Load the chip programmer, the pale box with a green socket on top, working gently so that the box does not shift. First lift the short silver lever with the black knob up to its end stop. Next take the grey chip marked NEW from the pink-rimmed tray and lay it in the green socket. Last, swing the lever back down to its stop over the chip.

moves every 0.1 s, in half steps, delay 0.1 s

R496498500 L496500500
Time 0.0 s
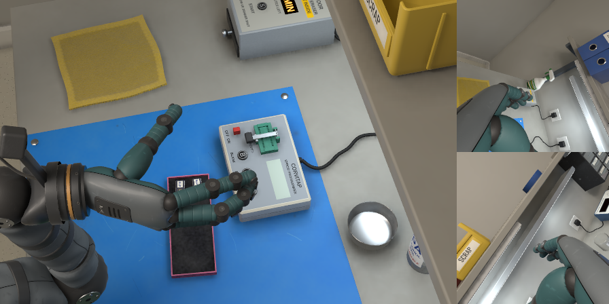C557 R493671360573503568568505427096t515488623i521606624m504606625r487607622l472604602e444734352 L421666421599515494499468405096t515512623i521394624m504394625r487393622l472396602e327678437

Rm500498500
Ri498500500m500481499r500489501l500498501
Ri496500500m500456485r500458494l502476507 L496498498
Ri495500500m502446462r502437467l506446496
Rm502461457r503451448l507440468
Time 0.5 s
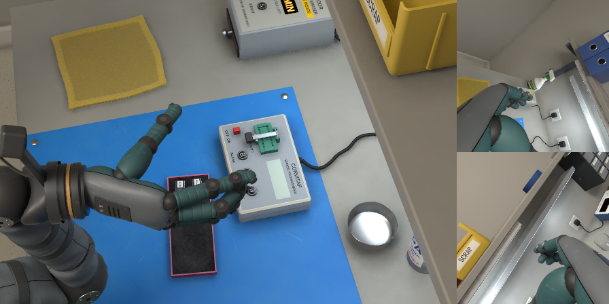C557 R492671360573504568568505427085t515488623i518605624m504570616r487575619l473587608e445734352 L421666421599515494499468405096t515512623i521394624m504394625r487393622l472396602e327678437

Ri498500500m502484470l505463455
Rl501490466
Rm500499494
Ri500499500m500500496r500501495l500501494
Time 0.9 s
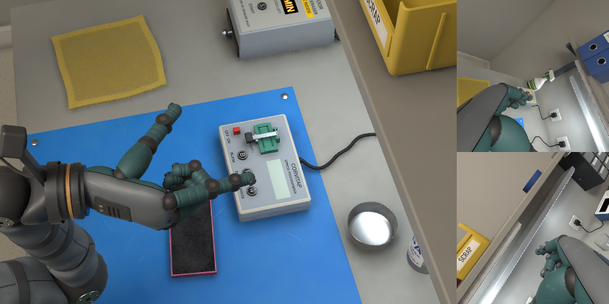C557 R492671360573504568568505427072t515488623i515605624m506544578r490539571l479538564e445734352 L420666421599515494499468405096t515512623i521394624m504394625r487393622l472396602e327678437

R497502505495496497500t500506501i500494501
R498508520486492492500t500511501i500489501
R499514536476486485500t500512501i500486498
R499522552467480482500t500511499i500486492
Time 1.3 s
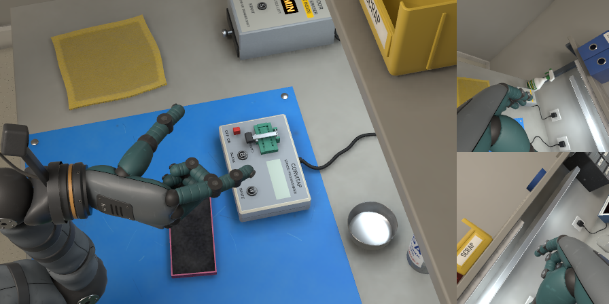C557 R493672364570506571571497430059t515496624i515596625m506544575r490540566l479539560e443739349 L420666421599515494499468405096t515512623i521394624m504394625r487393622l472396602e327678437

R499526561461476479500t500511493i500486484
R499528565456472476500t500513485i501489486
R501534566454472475500t500510484i501490491
R500540564454472475500t501508489i501492497e499522438
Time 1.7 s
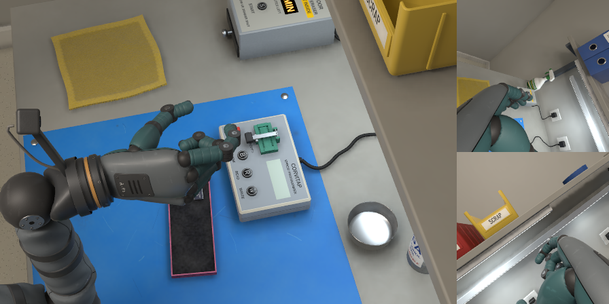C557 R493679378558519579580464451033t516513614i516577609m506544575r490540566l479539560e441746339 L420666421599515494499468405096t515512623i521394624m504394625r487393622l472396602e327678437

R499546561454472475500t501509496i500497500e502514433
R499552556454472475500t500502500i500498500
R498556554454470475500t500506498i501491497m500500497r500500498l500501498
R499556552454470475500t500502499i500498500m500499500r499500500l500501500
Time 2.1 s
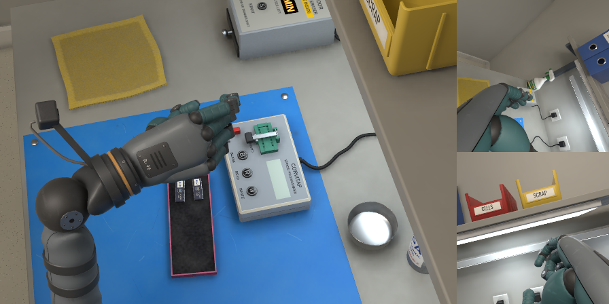C557 R493689390547536581578440481022t516521607i517572608m506544575r490540566l479539560e441748328 L421666421599515494499468405096t515512623i521394624m504394625r487393622l472396602e327678437

R499558547455472474500t501503500i500501501m500500501r500500501
R498560546455472474500r500500501
R498560546454472475500
R498562546454472475500
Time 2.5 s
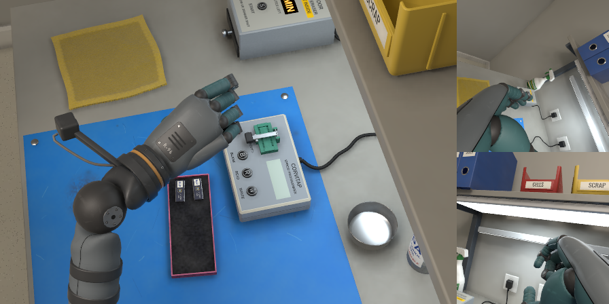C557 R493705403538558572562426527018t517524607i517570608m506544575r490540566l478540560e447741314 L421666421599515494499468405096t515512623i521394624m504394625r487393622l472396602e327678437

R499562545454472475500 L496500500
R497564544454472475500
R498564542454472475500
R498564542454472475500
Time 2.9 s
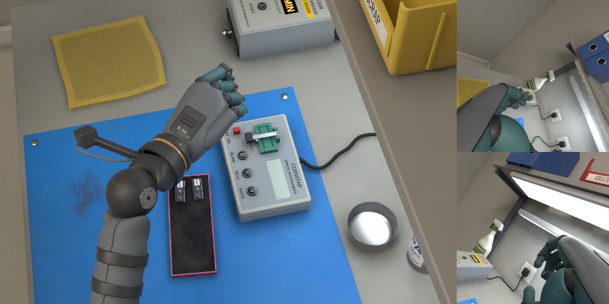C557 R494721412536575556539433564018t517524607i517570608m506544575r490540566l478540560e453731312 L420666421599515494499468405096t515512623i521394624m504394625r487393622l472396602e327678437

R498564542455472474500
R498566542455472474500
R498568542454472475500
R501568541454472475500
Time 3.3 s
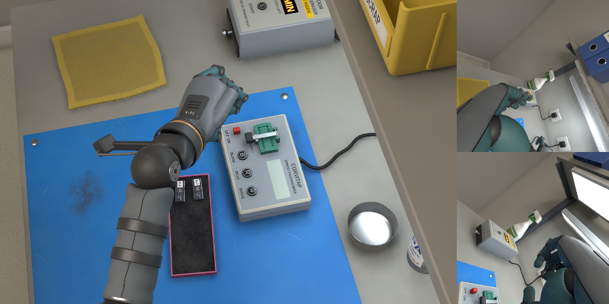C557 R495737421541584536512456589018t517524607i517570608m506544575r490540566l478540560e456727323 L420666421599515494499468405096t515512623i521394624m504394625r487393622l472396602e327678437

R504568539453470473500
R506570535453470473500
R514566525463476480500
R521562516476484485500
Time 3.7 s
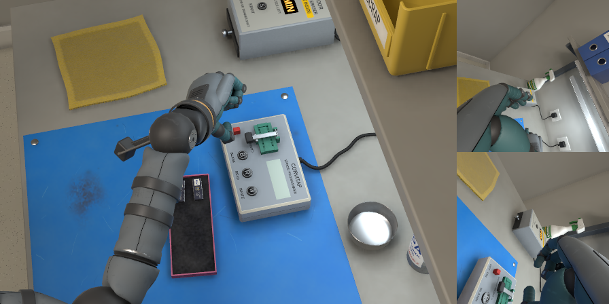C557 R497753429551584516485490598018t517524607i517570608m506544575r490540566l478540560e455725338 L420666421599515494499468405096t515512623i521394624m504394625r487393622l472396602e327678437

R523552508487492491500
R518538505
R508520502
R501508498
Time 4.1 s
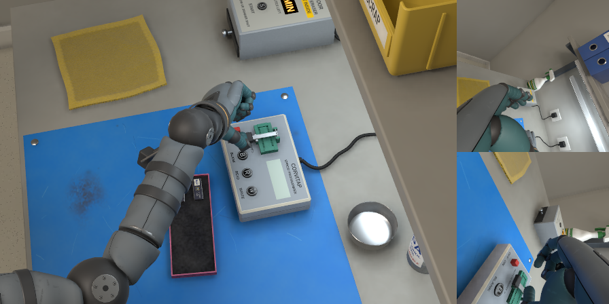C557 R502764430555583511480500598018t517524607i517570608m506544575r490540566l478540560e453725343 L421666421599515494499468405096t515512623i521394624m504394625r487393622l472396602e327678437

hold
hold
hold
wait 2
R492494498
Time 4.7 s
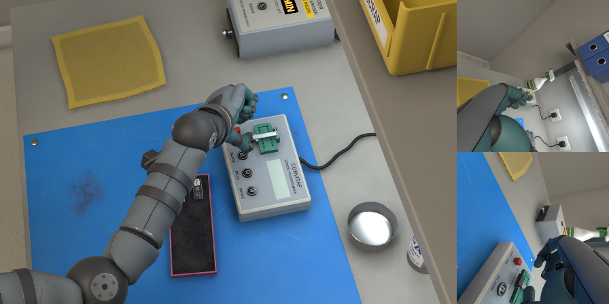C557 R503764430555583512480500598018t517524607i517570608m506544575r490540566l478540560e453726343 L420666421599515494499468405096t515512623i521394624m504394625r487393622l472396602e327678437

hold
hold
hold
R506514497499500497500
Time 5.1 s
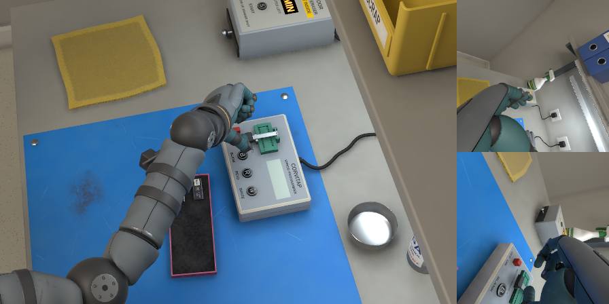C557 R502764430555583512480499598018t517524607i517570608m506544575r490540566l478540560e453726343 L420666421599515494499468405096t515512623i521394624m504394625r487393622l472396602e327678437

R515530497
R513530498499500497500
R507520499
R501512498
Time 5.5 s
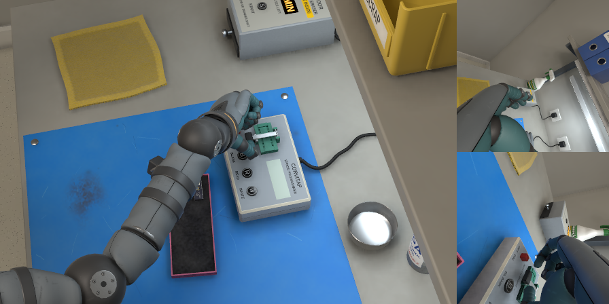C557 R506769430556582511480500598018t517524607i517570608m506544575r490540566l478540560e452727345 L421666421599515494499468405096t515512623i521394624m504394625r487393622l472396602e327678437

R498506499
hold
hold
hold
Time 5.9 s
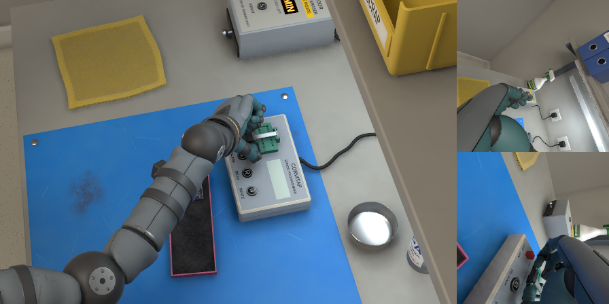C557 R506771430556582511480500598018t517524607i517570608m506544575r490540566l478540560e451727346 L420666421599515494499468405096t515512623i521394624m504394625r487393622l472396602e327678437

Rt500503499i500497500
Rt500505499i500495500
Ri500495500
Rt500503500i500495500
Ri500495500
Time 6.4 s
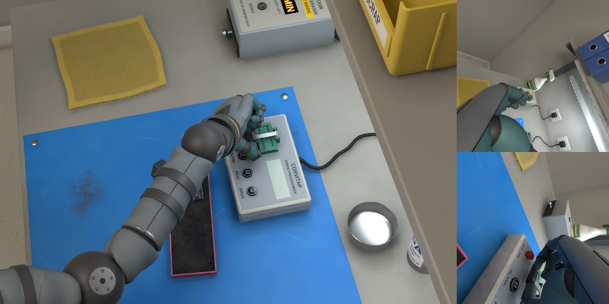C557 R506771430556582511480500598010t517529606i517564608m506544575r490540566l478540560e451727346 L420666421599515494499468405096t515512623i521394624m504394625r487393622l472396602e327678437

Rt500502500i500495500
Rt501502500i501495500
Rt500503500i500499499
Rt500500499i500498499
Rt500503498i501495497m500500498r500500498l501500498
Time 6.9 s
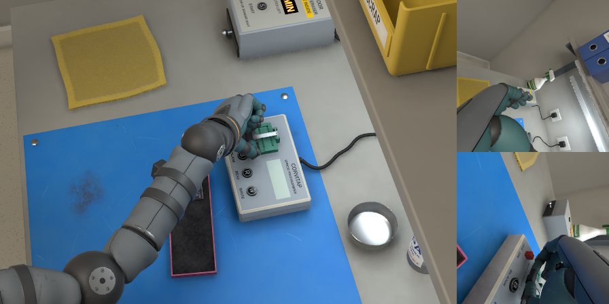C557 R506771430556582511480500598007t517531606i518561608m506544574r490540566l479540559e451727345 L420666421599515494499468405096t515512623i521394624m504394625r487393622l472396602e327678437

Rt501506497i502492496m500500497r500500497
Rm500500497r500500497l501500497
Rt500507497i501491496m500500497r500500497
R495490497501498498500m500500497r500500497l500500498
R496482498502498496500m500500497r500500497l500500498
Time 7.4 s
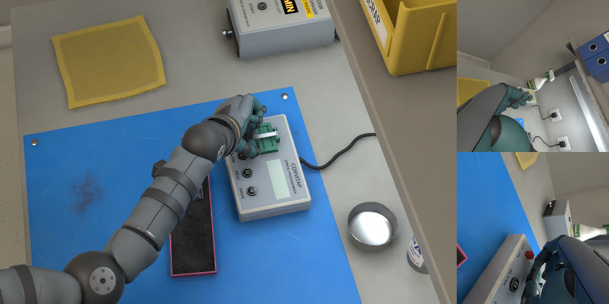C557 R506771430557582512479500598005t518532606i518560608m506544570r490540562l479540556e452727345 L421666421599515494499468405096t515512623i521394624m504394625r487393622l472396602e327678437

R500474500503500495500m500500497r500500497l500500498
R503470499503500495500
R506472501501500494500t501506497m500500497r500501497l500501498
R511474501501500494500
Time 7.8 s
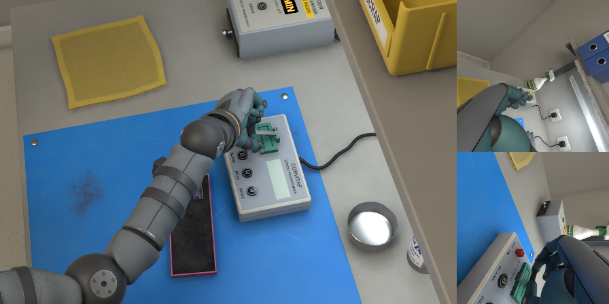C557 R508766431559580513479499598005t517532606i518560608m506544567r490540559l479540554e452726344 L420666421599515494499468405096t515512623i521394624m504394625r487393622l472396602e327678437

R512476502501500494500m500500497l500501498
R516478504501500494500m500501498r500501498l500501498
R519482503501500494500
R519486503
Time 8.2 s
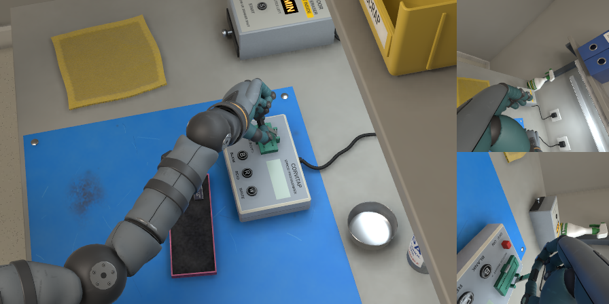C557 R513761432563576514479500598005t518532606i518560608m506545564r490542556l478541551e452723347 L420666421599515494499468405096t515512623i521394624m504394625r487393622l472396602e327678437

R520488504501500494500m500500499r499502499
R519492503501500494500
R515496501503502495500
R512498502
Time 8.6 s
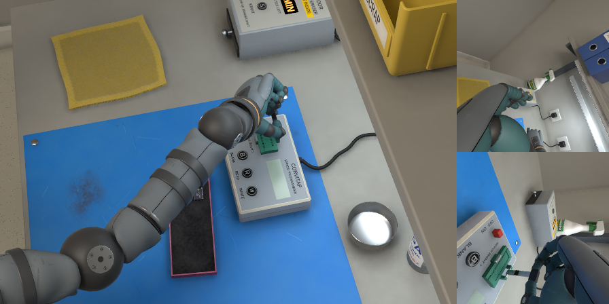C557 R518760433566574514479499598005t518532606i518560608m506545563r490543555l478542551e451720352 L420666421599515494499468405096t515512623i521394624m504394625r487393622l472396602e327678437

R511500501500500496500
R506500501
hold
hold
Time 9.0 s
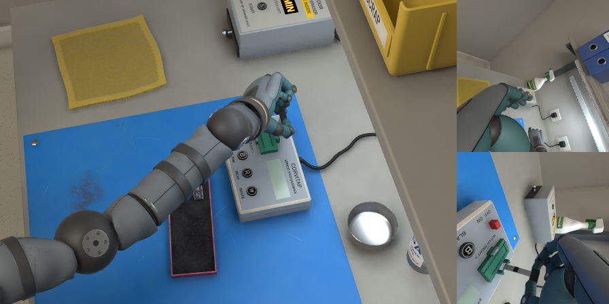C557 R521760433567573514479500598005t518532606i518560608m506545563r490543555l478542551e450718356 L420666421599515494499468405096t515512623i521394624m504394625r487393622l472396602e327678437

hold
R495498497t499505498i501494498
Rt500502499i501498499
Rt500499500i500501500
Rt500498500
Rt500497501i499501500
Ri500502500
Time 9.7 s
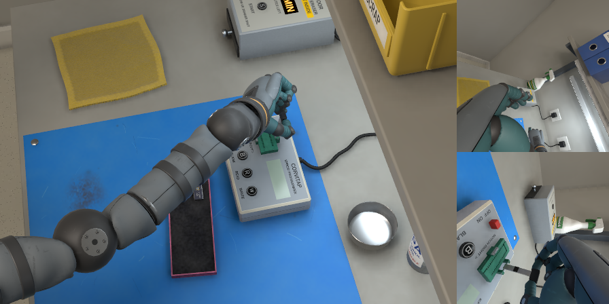C557 R521760434567573514479500598008t518530607i518561608m506545563r490543555l478542551e450718356 L421666421599515494499468405096t515512623i521394624m504394625r487393622l472396602e327678437

Rt499495500i499507500m500500502r500499501l500499501
Rt498488499i499511500m500499506r500499502
Rt496487500i498513500r500498506l501498505
Rt499492500m500500506r500499504l501499504
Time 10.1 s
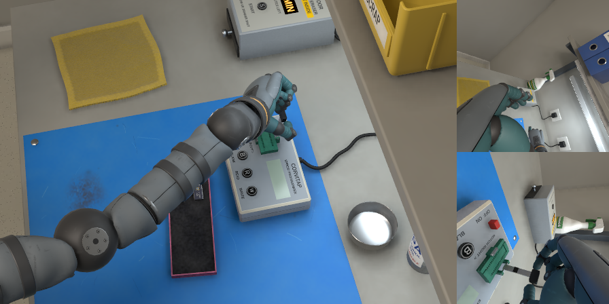C557 R521760434567573514479500598021t517521607i517570608m506544567r490542557l478541552e450718356 L420666421599515494499468405096t515512623i521394624m504394625r487393622l472396602e327678437

Rm500500506r500499506l501498504
Rr500499505l501500504
Rm500500503
Rr500500502l500500502
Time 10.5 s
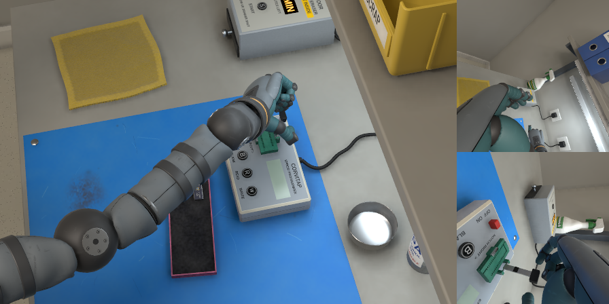C557 R521760434567573514479500598030t516516607i516577608m506544573r490540564l479539558e450718356 L420666421599515494499468405096t515512623i521394624m504394625r487393622l472396602e327678437

R488496496r500500501l500500501
R474490493
R459486487
R443490476501500503500
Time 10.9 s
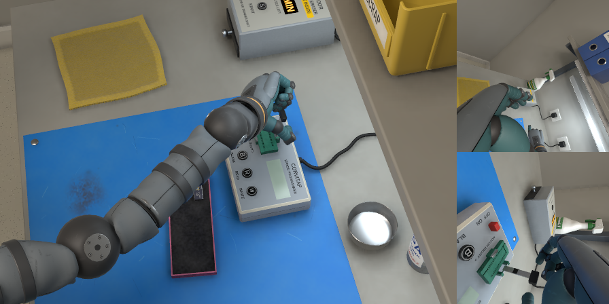C557 R518759433567573514479500598030t516516607i516577608m506544574r490540566l479539559e452722349 L420666421599515494499468405096t515512623i521394624m504394625r487393622l472396602e327678437

R434496467500502504500
R426502460499504506500
R416508450500506509500
R412514444499506511500
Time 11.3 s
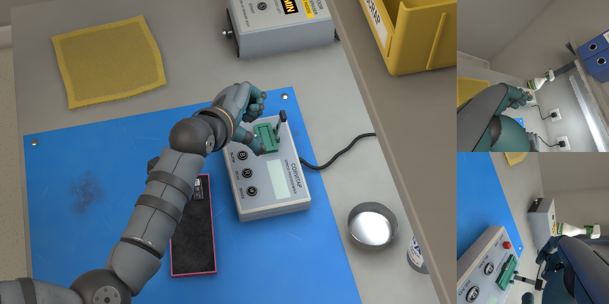C557 R504759425565575512482500598030t516516607i516577608m506544574r490540566l479539559e455727332 L420666421599515493499468405096t515512623i521394624m504394625r487393622l472396602e327678437

R413520442499506511500
R422530447497506510500
R439542458497506510500
R458548473
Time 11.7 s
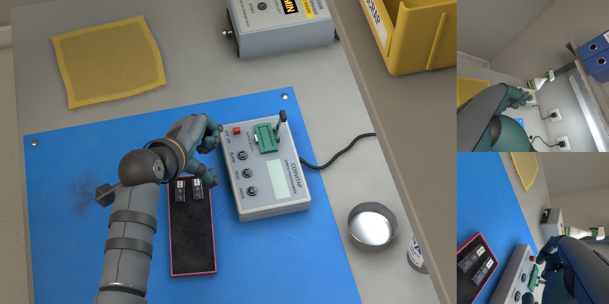C557 R486765413560579508486500599030t516516607i516577608m506544574r490540566l479539559e454731319 L420666421599515494499468405096t515512623i521394624m504394625r487393622l472396602e327678437

R479544489
R492532498
R497514501499500502500
hold
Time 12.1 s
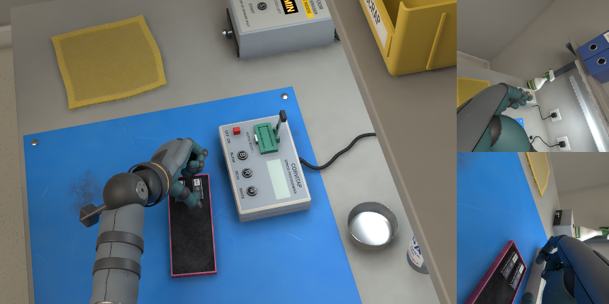C557 R482774410559581507487500599030t516516607i516577608m506544574r490540566l479539559e452733317 L421666421599515494499468405096t515512623i521394624m504394625r487393622l472396602e327678437

hold
hold
R499508497501502498500
R499516497
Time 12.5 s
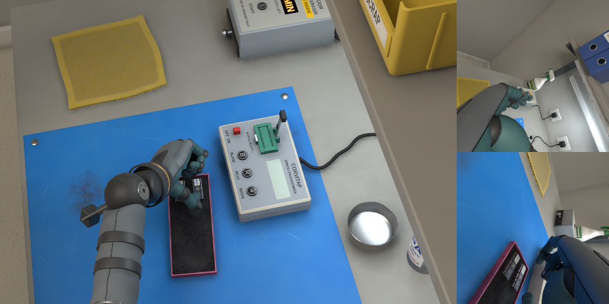C557 R483775410559581507488500599030t516516607i516577608m506544574r490540566l479539559e452733317 L420666421599515494499468405096t515512623i521394624m504394625r487393622l472396602e327678437

R498518499
R497516501
R496510500502500501500
R496506498
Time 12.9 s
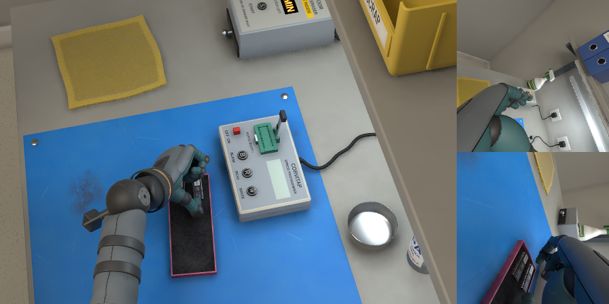C557 R483778411558581507488499599030t516516607i516577608m506544574r490540566l479539559e451735317 L421666421599515494499468405096t515512623i521394624m504394625r487393622l472396602e327678437

Re504496505
hold
hold
hold
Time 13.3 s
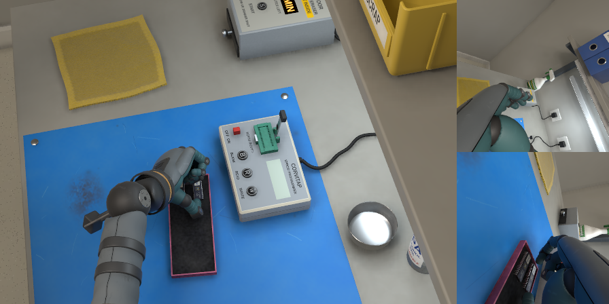C557 R483779410558581507488499599030t516516607i516577608m506544574r490540566l479539559e452734317 L420666421599515494499468405096t515512623i521394624m504394625r487393622l472396602e327678437

Rt500502500i501497500
Rt500505500i501495500
Ri500495500
Rt500505500i500495500
Ri501495500
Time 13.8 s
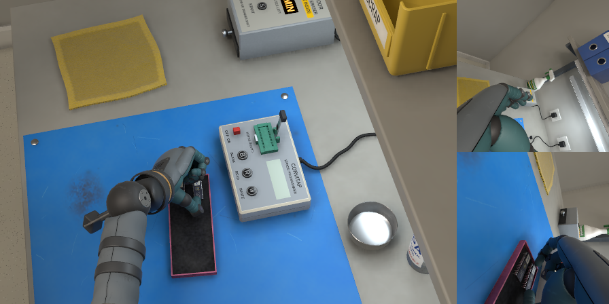C557 R483779410558581508488499599022t516521607i517572608m506544574r490540566l479539559e452734317 L420666421599515494499468405096t515512623i521394624m504394625r487393622l472396602e327678437

Rt500498499i500499499
Rt500501498i500497498m500500499r500500499l500500499
Rt501504498i501495497m500500497r500500497l501500497
Ri501496499
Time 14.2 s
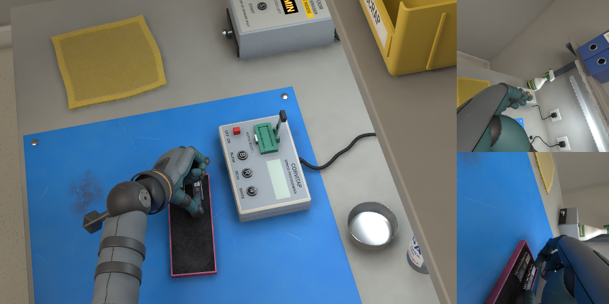C557 R483779410558581507488499599023t516520606i517571608m506544573r490540565l479539558e452734317 L421666421599515494499468405096t515512623i521394624m504394625r487393622l472396602e327678437

R496488500t500504499m500500497r500500497l501501497
R497474501i501494498m500500497r500500497
R501456503m500500497l500500498
R508442507m500500497r500500497l500500498
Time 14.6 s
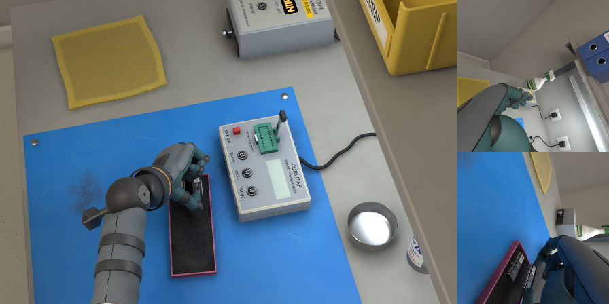C557 R483775411558581507488499599022t517521607i517572608m506544569r490540561l479540555e452733317 L420666421599515494499468405096t515512623i521394624m504394625r487393622l472396602e327678437

R525434518498498499500
R542438532498494499500m500500497r500501497l500501498
R557460546500492500500
R566484554500492500500m500500497r500501498l500501498
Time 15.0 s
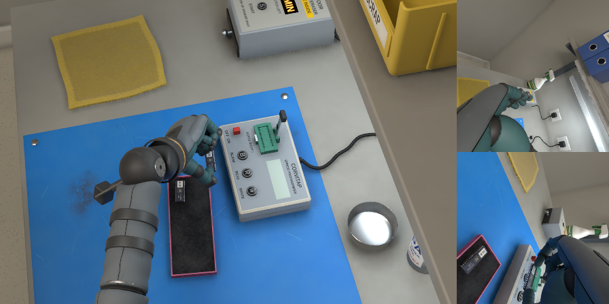C557 R492762418558581509485500599022t517521607i517572608m506544565r490541558l478541552e455728326 L420666421599515494499468405096t515512623i521394624m504394625r487393622l472396602e327678437

R566498554500492500500
R562504549500494500500
R554514538501496498500m500501499r500501499l500501499
R547524530
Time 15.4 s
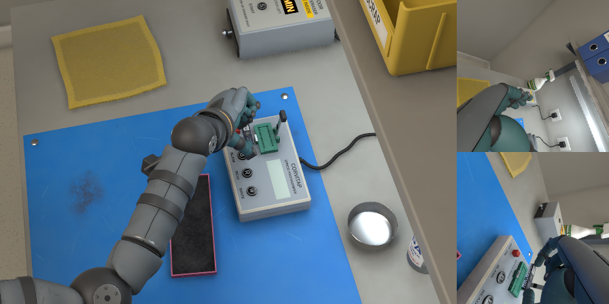C557 R507763429557582512480500598023t517521607i517572608m506544563r490541557l478541551e454724343 L421666421599515494499468405096t515512623i521394624m504394625r487393622l472396602e327678437

R532530517
R512530504r499502499
R499520497
R495508497
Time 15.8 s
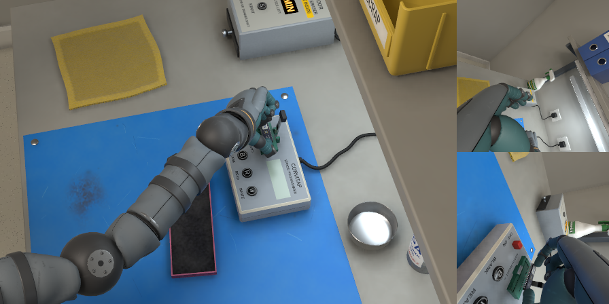C557 R512769432557581512480500598023t517521607i517572608m506545563r490543556l478542550e451724350 L420666421599515494499468405096t515512623i521394624m504394625r487393622l472396602e327678437

hold
hold
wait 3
R493498496
hold
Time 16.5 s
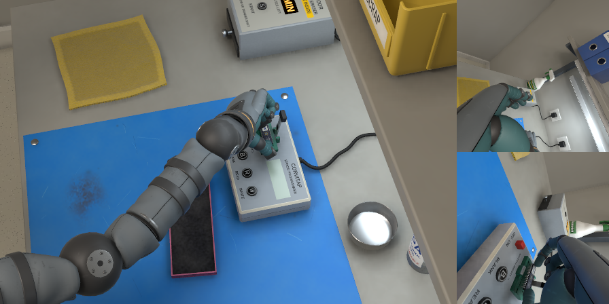C557 R512769432557581512480500598023t517521607i517572608m506545563r490543555l478542550e451724350 L420666421599515494499468405096t515512623i521394624m504394625r487393622l472396602e327678437

hold
R495496497
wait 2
R494498499502498501500
hold
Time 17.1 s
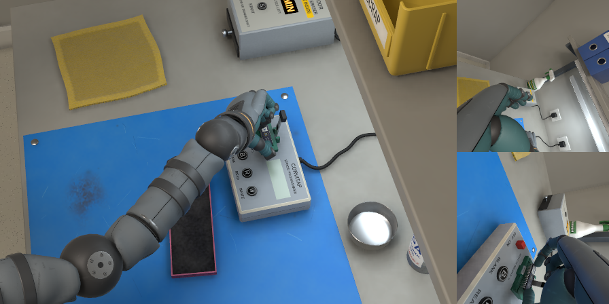C557 R512769431557581512480499598023t517521607i517572608m506545563r490543555l478542550e451724350 L420666421599515494499468405096t515512623i521394624m504394625r487393622l472396602e327678437

R495500497
R495502497
R495502497
R495500497
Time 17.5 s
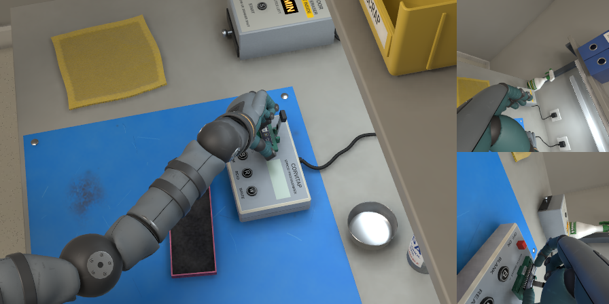C557 R512770431557581513479499598023t517521607i517572608m506545563r490543555l478542550e451724350 L420666421599515494499468405096t515512623i521394624m504394625r487393622l472396602e327678437

R495500497
R495500497
hold
hold
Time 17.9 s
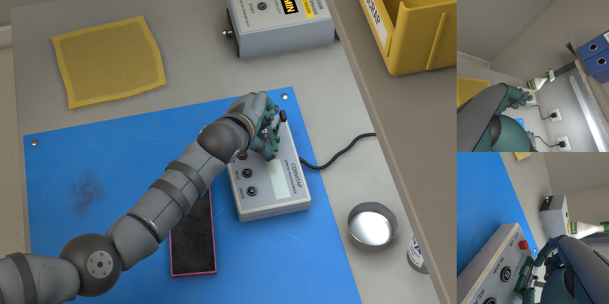C557 R512771431557581513479499598023t517521607i517572608m506545563r490543555l478542550e451724351 L420666421599515494499468405096t515512623i521394624m504394625r487393622l472396602e327678437

Rt499503499
Rt499501499i500497499
Rt501500500i500501500
Rt500499500
Rt500498500i500502500
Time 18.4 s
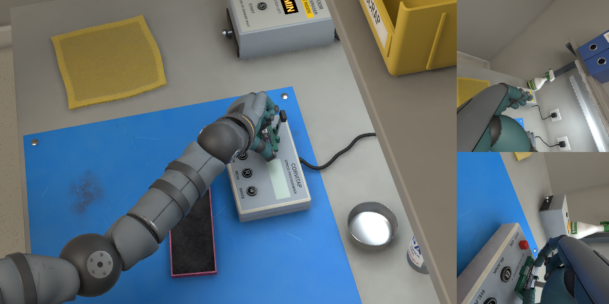C557 R512771431557581513479499598023t517520607i517572608m506545563r490543555l478542550e451724351 L420666421599515494499468405096t515512623i521394624m504394625r487393622l472396602e327678437

Rt499496500i499505500m500499503r500498502l501499502
Ri499504500m500499507r500499504l500499503
Rt500499500m500498507r500498507l501498506
Rm500500506l500499503
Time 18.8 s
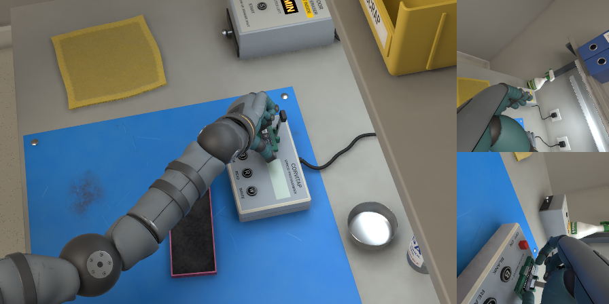C557 R512771431557581513479499598028t516517607i516576608m506544568r490542559l478541553e451724351 L420666421599515494499468405096t515512623i521394624m504394625r487393622l472396602e327678437

Rm500500504r500500504
Rm500501503r500500502l500500502
R494490499m500500502r500500502
R492478498
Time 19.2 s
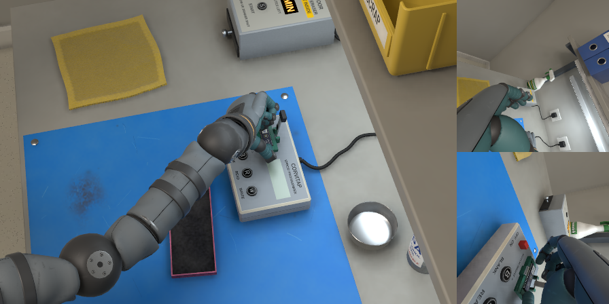C557 R512770431557581513479499598028t516517607i516577608m506544573r490541564l478540557e451724350 L420666421599515494499468405096t515512623i521394624m504394625r487393622l472396602e327678437

R487470495r500500502l501500502
R479468493r500499501
R481476492r500499501
R488488496l500499501
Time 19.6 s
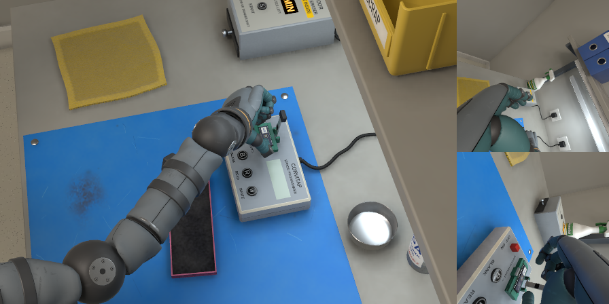C557 R510765431557581513479499598028t516517607i516577608m506543574r490541566l479540559e452724347 L420666421599515494499468405096t515512623i521394624m504394625r487393622l472396602e327678437

hold
hold
R496498498
hold
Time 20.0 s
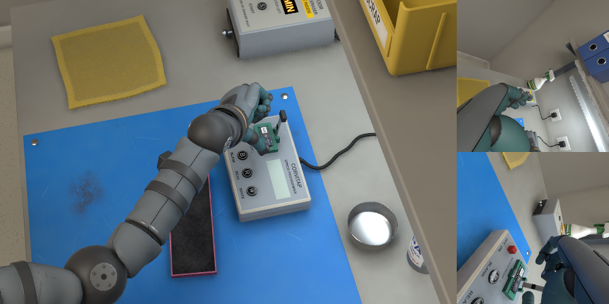C557 R509764431557581513479499598028t516517607i516577608m506543574r490540566l478539560e453724346 L421666421599515494499468405096t515512623i521394624m504394625r487393622l472396602e327678437

R496496498t500504500i500496500
R501488498501500498500t501506500i501495500
R504478500503500495500i501495500
R511470501502500492500i501495500
R514468503501500489500i501495500
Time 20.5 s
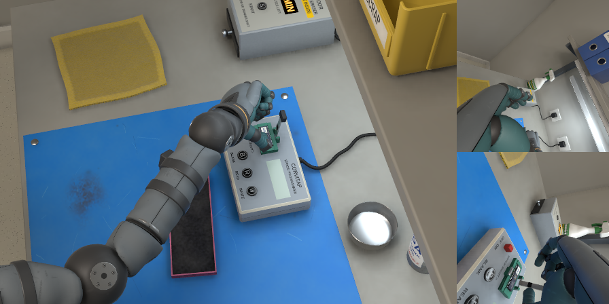C557 R511761431559580514479498598020t517523607i517571608m506543574r490540566l478539560e453723346 L420666421599515494499468405096t515512623i521394624m504394625r487393622l472396602e327678437

R518468505501500489500i501495500
R522472505501500489500t500503500i500495500
R528476504502502488500t500504500i500495500
R532484504502502488500t500504500i500495500
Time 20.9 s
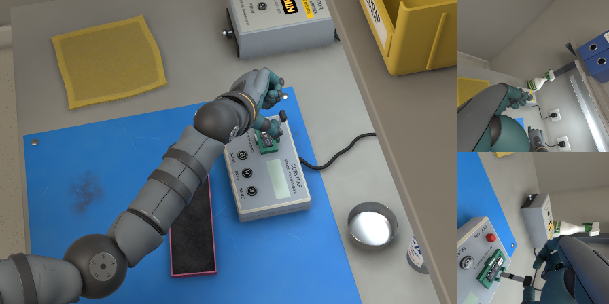C557 R516755432564575514479499598016t517524607i518565608m506543574r490540566l478539560e453720349 L420666421599515494499468405096t515512623i521394624m504394625r487393622l472396602e327678437

R531498505504500488500t500504500i500495500
R527512505502500488500t500504500i500495500
R512524502501500489500i501495500
R498528499501500489500t501504500i501494500
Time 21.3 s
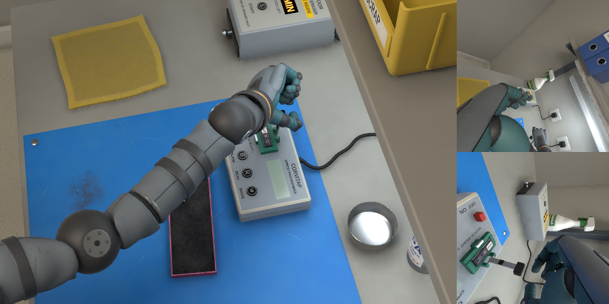C557 R524756434571569516479499598006t517530607i518559608m506543574r490540566l478539560e449716358 L421666421599515494499468405096t515512623i521394624m504394625r487393622l472396602e327678437

R490526493500500491500t501504499i501494499
R486516492t500504499i500495499
R481504492501500498500t499504500
R479494493t499503500i500498500
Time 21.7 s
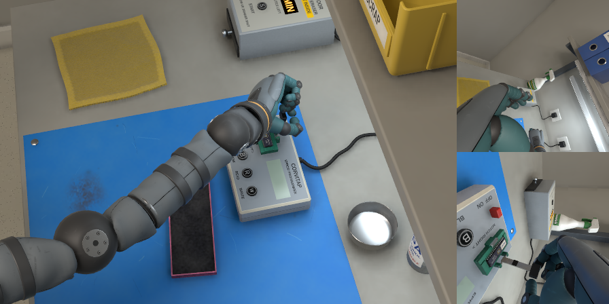C557 R524761434574565516479500598000t518535606i519552608m506543574r490540566l478539560e450721354 L420666421599515494499468405096t515512623i521394624m504394625r487393622l472396602e327678437

R476490494501500503500t500504500
R473490492500500504500t500504500
R469494490497500505500t500505500
R464498492499500506500t500505500
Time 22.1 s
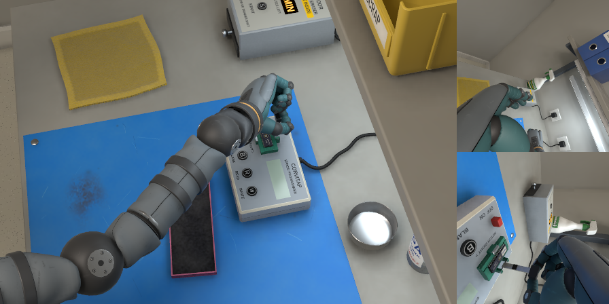C557 R519759433573566516479499598000t517539607i519552608m506543574r490540566l478539560e452724348 L420666421599515494499468405096t515512623i521394624m504394625r487393622l472396602e327678437

R464502492499500506500t501502498i501497498r500500499
R466506491499500506500t501504497i501494497m500500498r500500497l501501498e504504484
R468510492499500506500t501506496i501493496m500500497
R470516493499500506500m500500497r500500497l501501497
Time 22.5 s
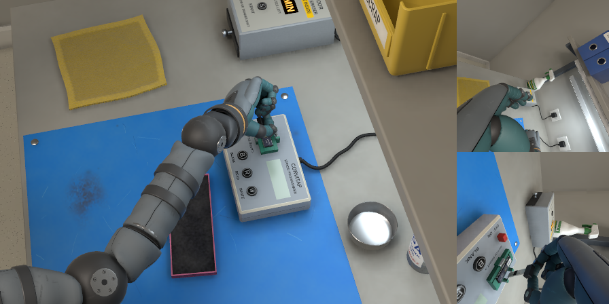C557 R513761431570570515479499598000t517540606i519551608m506543573r490540564l479540558e453726343 L420666421599515494499468405096t515512623i521394624m504394625r487393622l472396602e327678437

R473518495499500506500m500500497r500500497
R480518496499500506500m500500497r500500497l500500498
R484518496t501504498i501497498m500500497r500500497l500500498
R486514497499500502500t501501499i501499499m500500497r500501497l500500498
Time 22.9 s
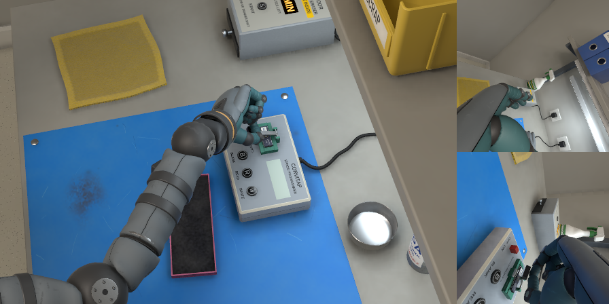C557 R508765431567573514480499598000t517540606i519551608m506543569r490540561l479540556e453727341 L420666421599515494499468405096t515512623i521394624m504394625r487393622l472396602e327678437

R490510497499500502500m500501498l500501498
R492508498r500501500
R492508498499500502500m500500501l501500500
R492508498l501499501
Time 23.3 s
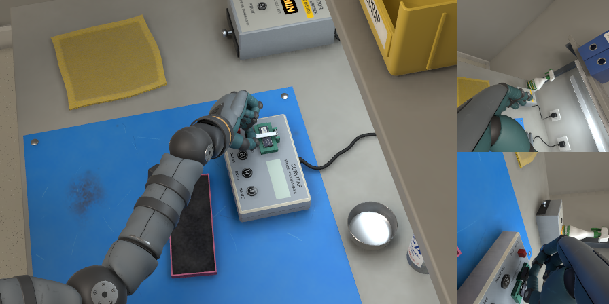C557 R507767430566574514480499598000t518540606i520551607m506544566r490541559l478541553e452729341 L420666421599515494499468405096t515512623i521394624m504394625r487393622l472396602e327678437

R495508497r500500501
hold
Rt500503498i500498499m500500501l500500501
Rt500505497i500495498m500500499r500501499l500501500
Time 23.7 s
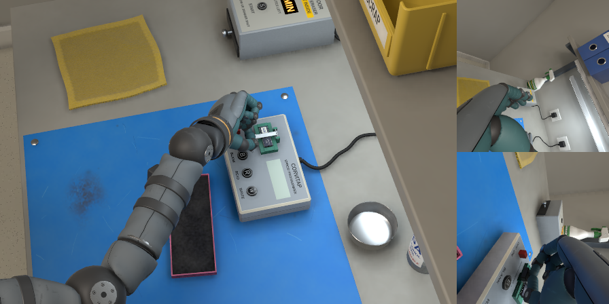C557 R506768430565574514480499598000t517540606i520551607m506544568r490541560l479540555e452729341 L420666421599515494499468405096t515512623i521394624m504394625r487393622l472396602e327678437

R495504497t501505497l500501499
R499496497t500498500i499504500m500500501r500500501l501500500
R504482497t499487502i498517502m500499504r500500503l500500502
R499462497t498480501i497524501m500498505r500500504l501498504
R488448496t498482501i498520500m500499504r500500503
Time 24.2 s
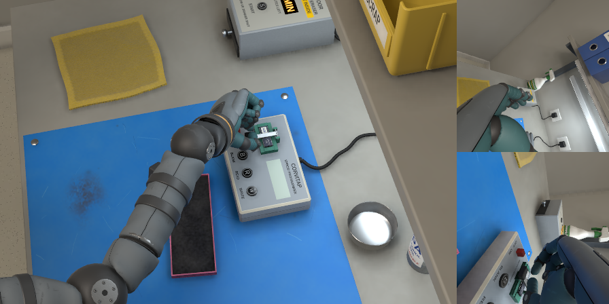C557 R507764430565575514480500598011t516528607i517566608m507542571r490541562l479540556e453727341 L421666421599515494499467405096t515512623i521394624m504394625r487393622l472396602e327678437

R470438493m500501504l500499503
R453434490t499495500r500500502
R446442487t501498499
R449454489t501499499r500499501
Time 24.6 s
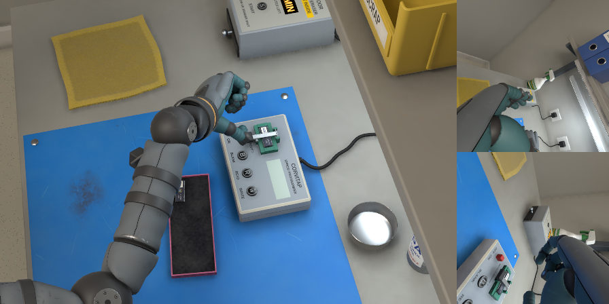C557 R499751428565574514479500598028t515518607i517576607m507543574r490541565l478539559e455725336 L420666421599515494499468405096t515512623i521394624m504394625r487393622l472396602e327678437

R459468492r500499501
R472478494
R486488497
hold
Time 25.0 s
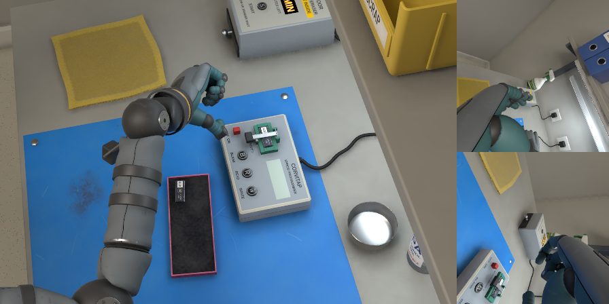C557 R493746427565574514480500598028t516518606i517576607m507543575r490540566l479539559e456724334 L420666421599515494499468405096t515512623i521394624m504394625r487393622l472396602e327678437

hold
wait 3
R497500501
hold
hold
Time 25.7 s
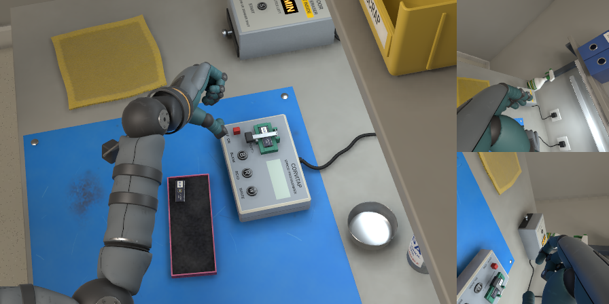C557 R493746427565575514480500598028t516518606i517576607m507543575r490540566l479539559e456724335 L420666421599515494499468405096t515512623i521394624m504394625r487393622l472396602e327678437

R496498498
hold
hold
hold
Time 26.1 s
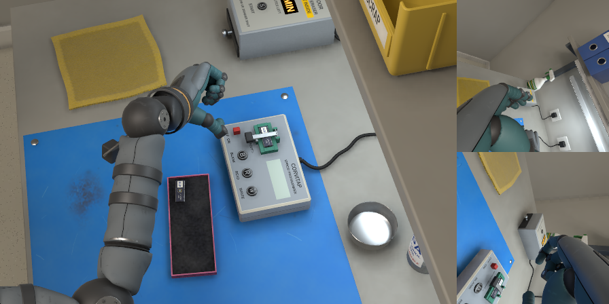C557 R493746427565574514480500598028t516518606i517576607m507543575r490540566l479539559e456724335 L420666421599515494499468405096t515512623i521394624m504394625r487393622l472396602e327678437

hold
hold
hold
hold
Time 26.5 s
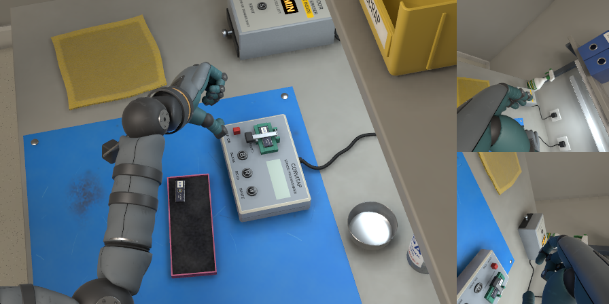C557 R493746427565574514480500598028t516518606i517576607m507543575r490540566l479539559e456724335 L420666421599515494499468405096t515512623i521394624m504394625r487393622l472396602e327678437

done
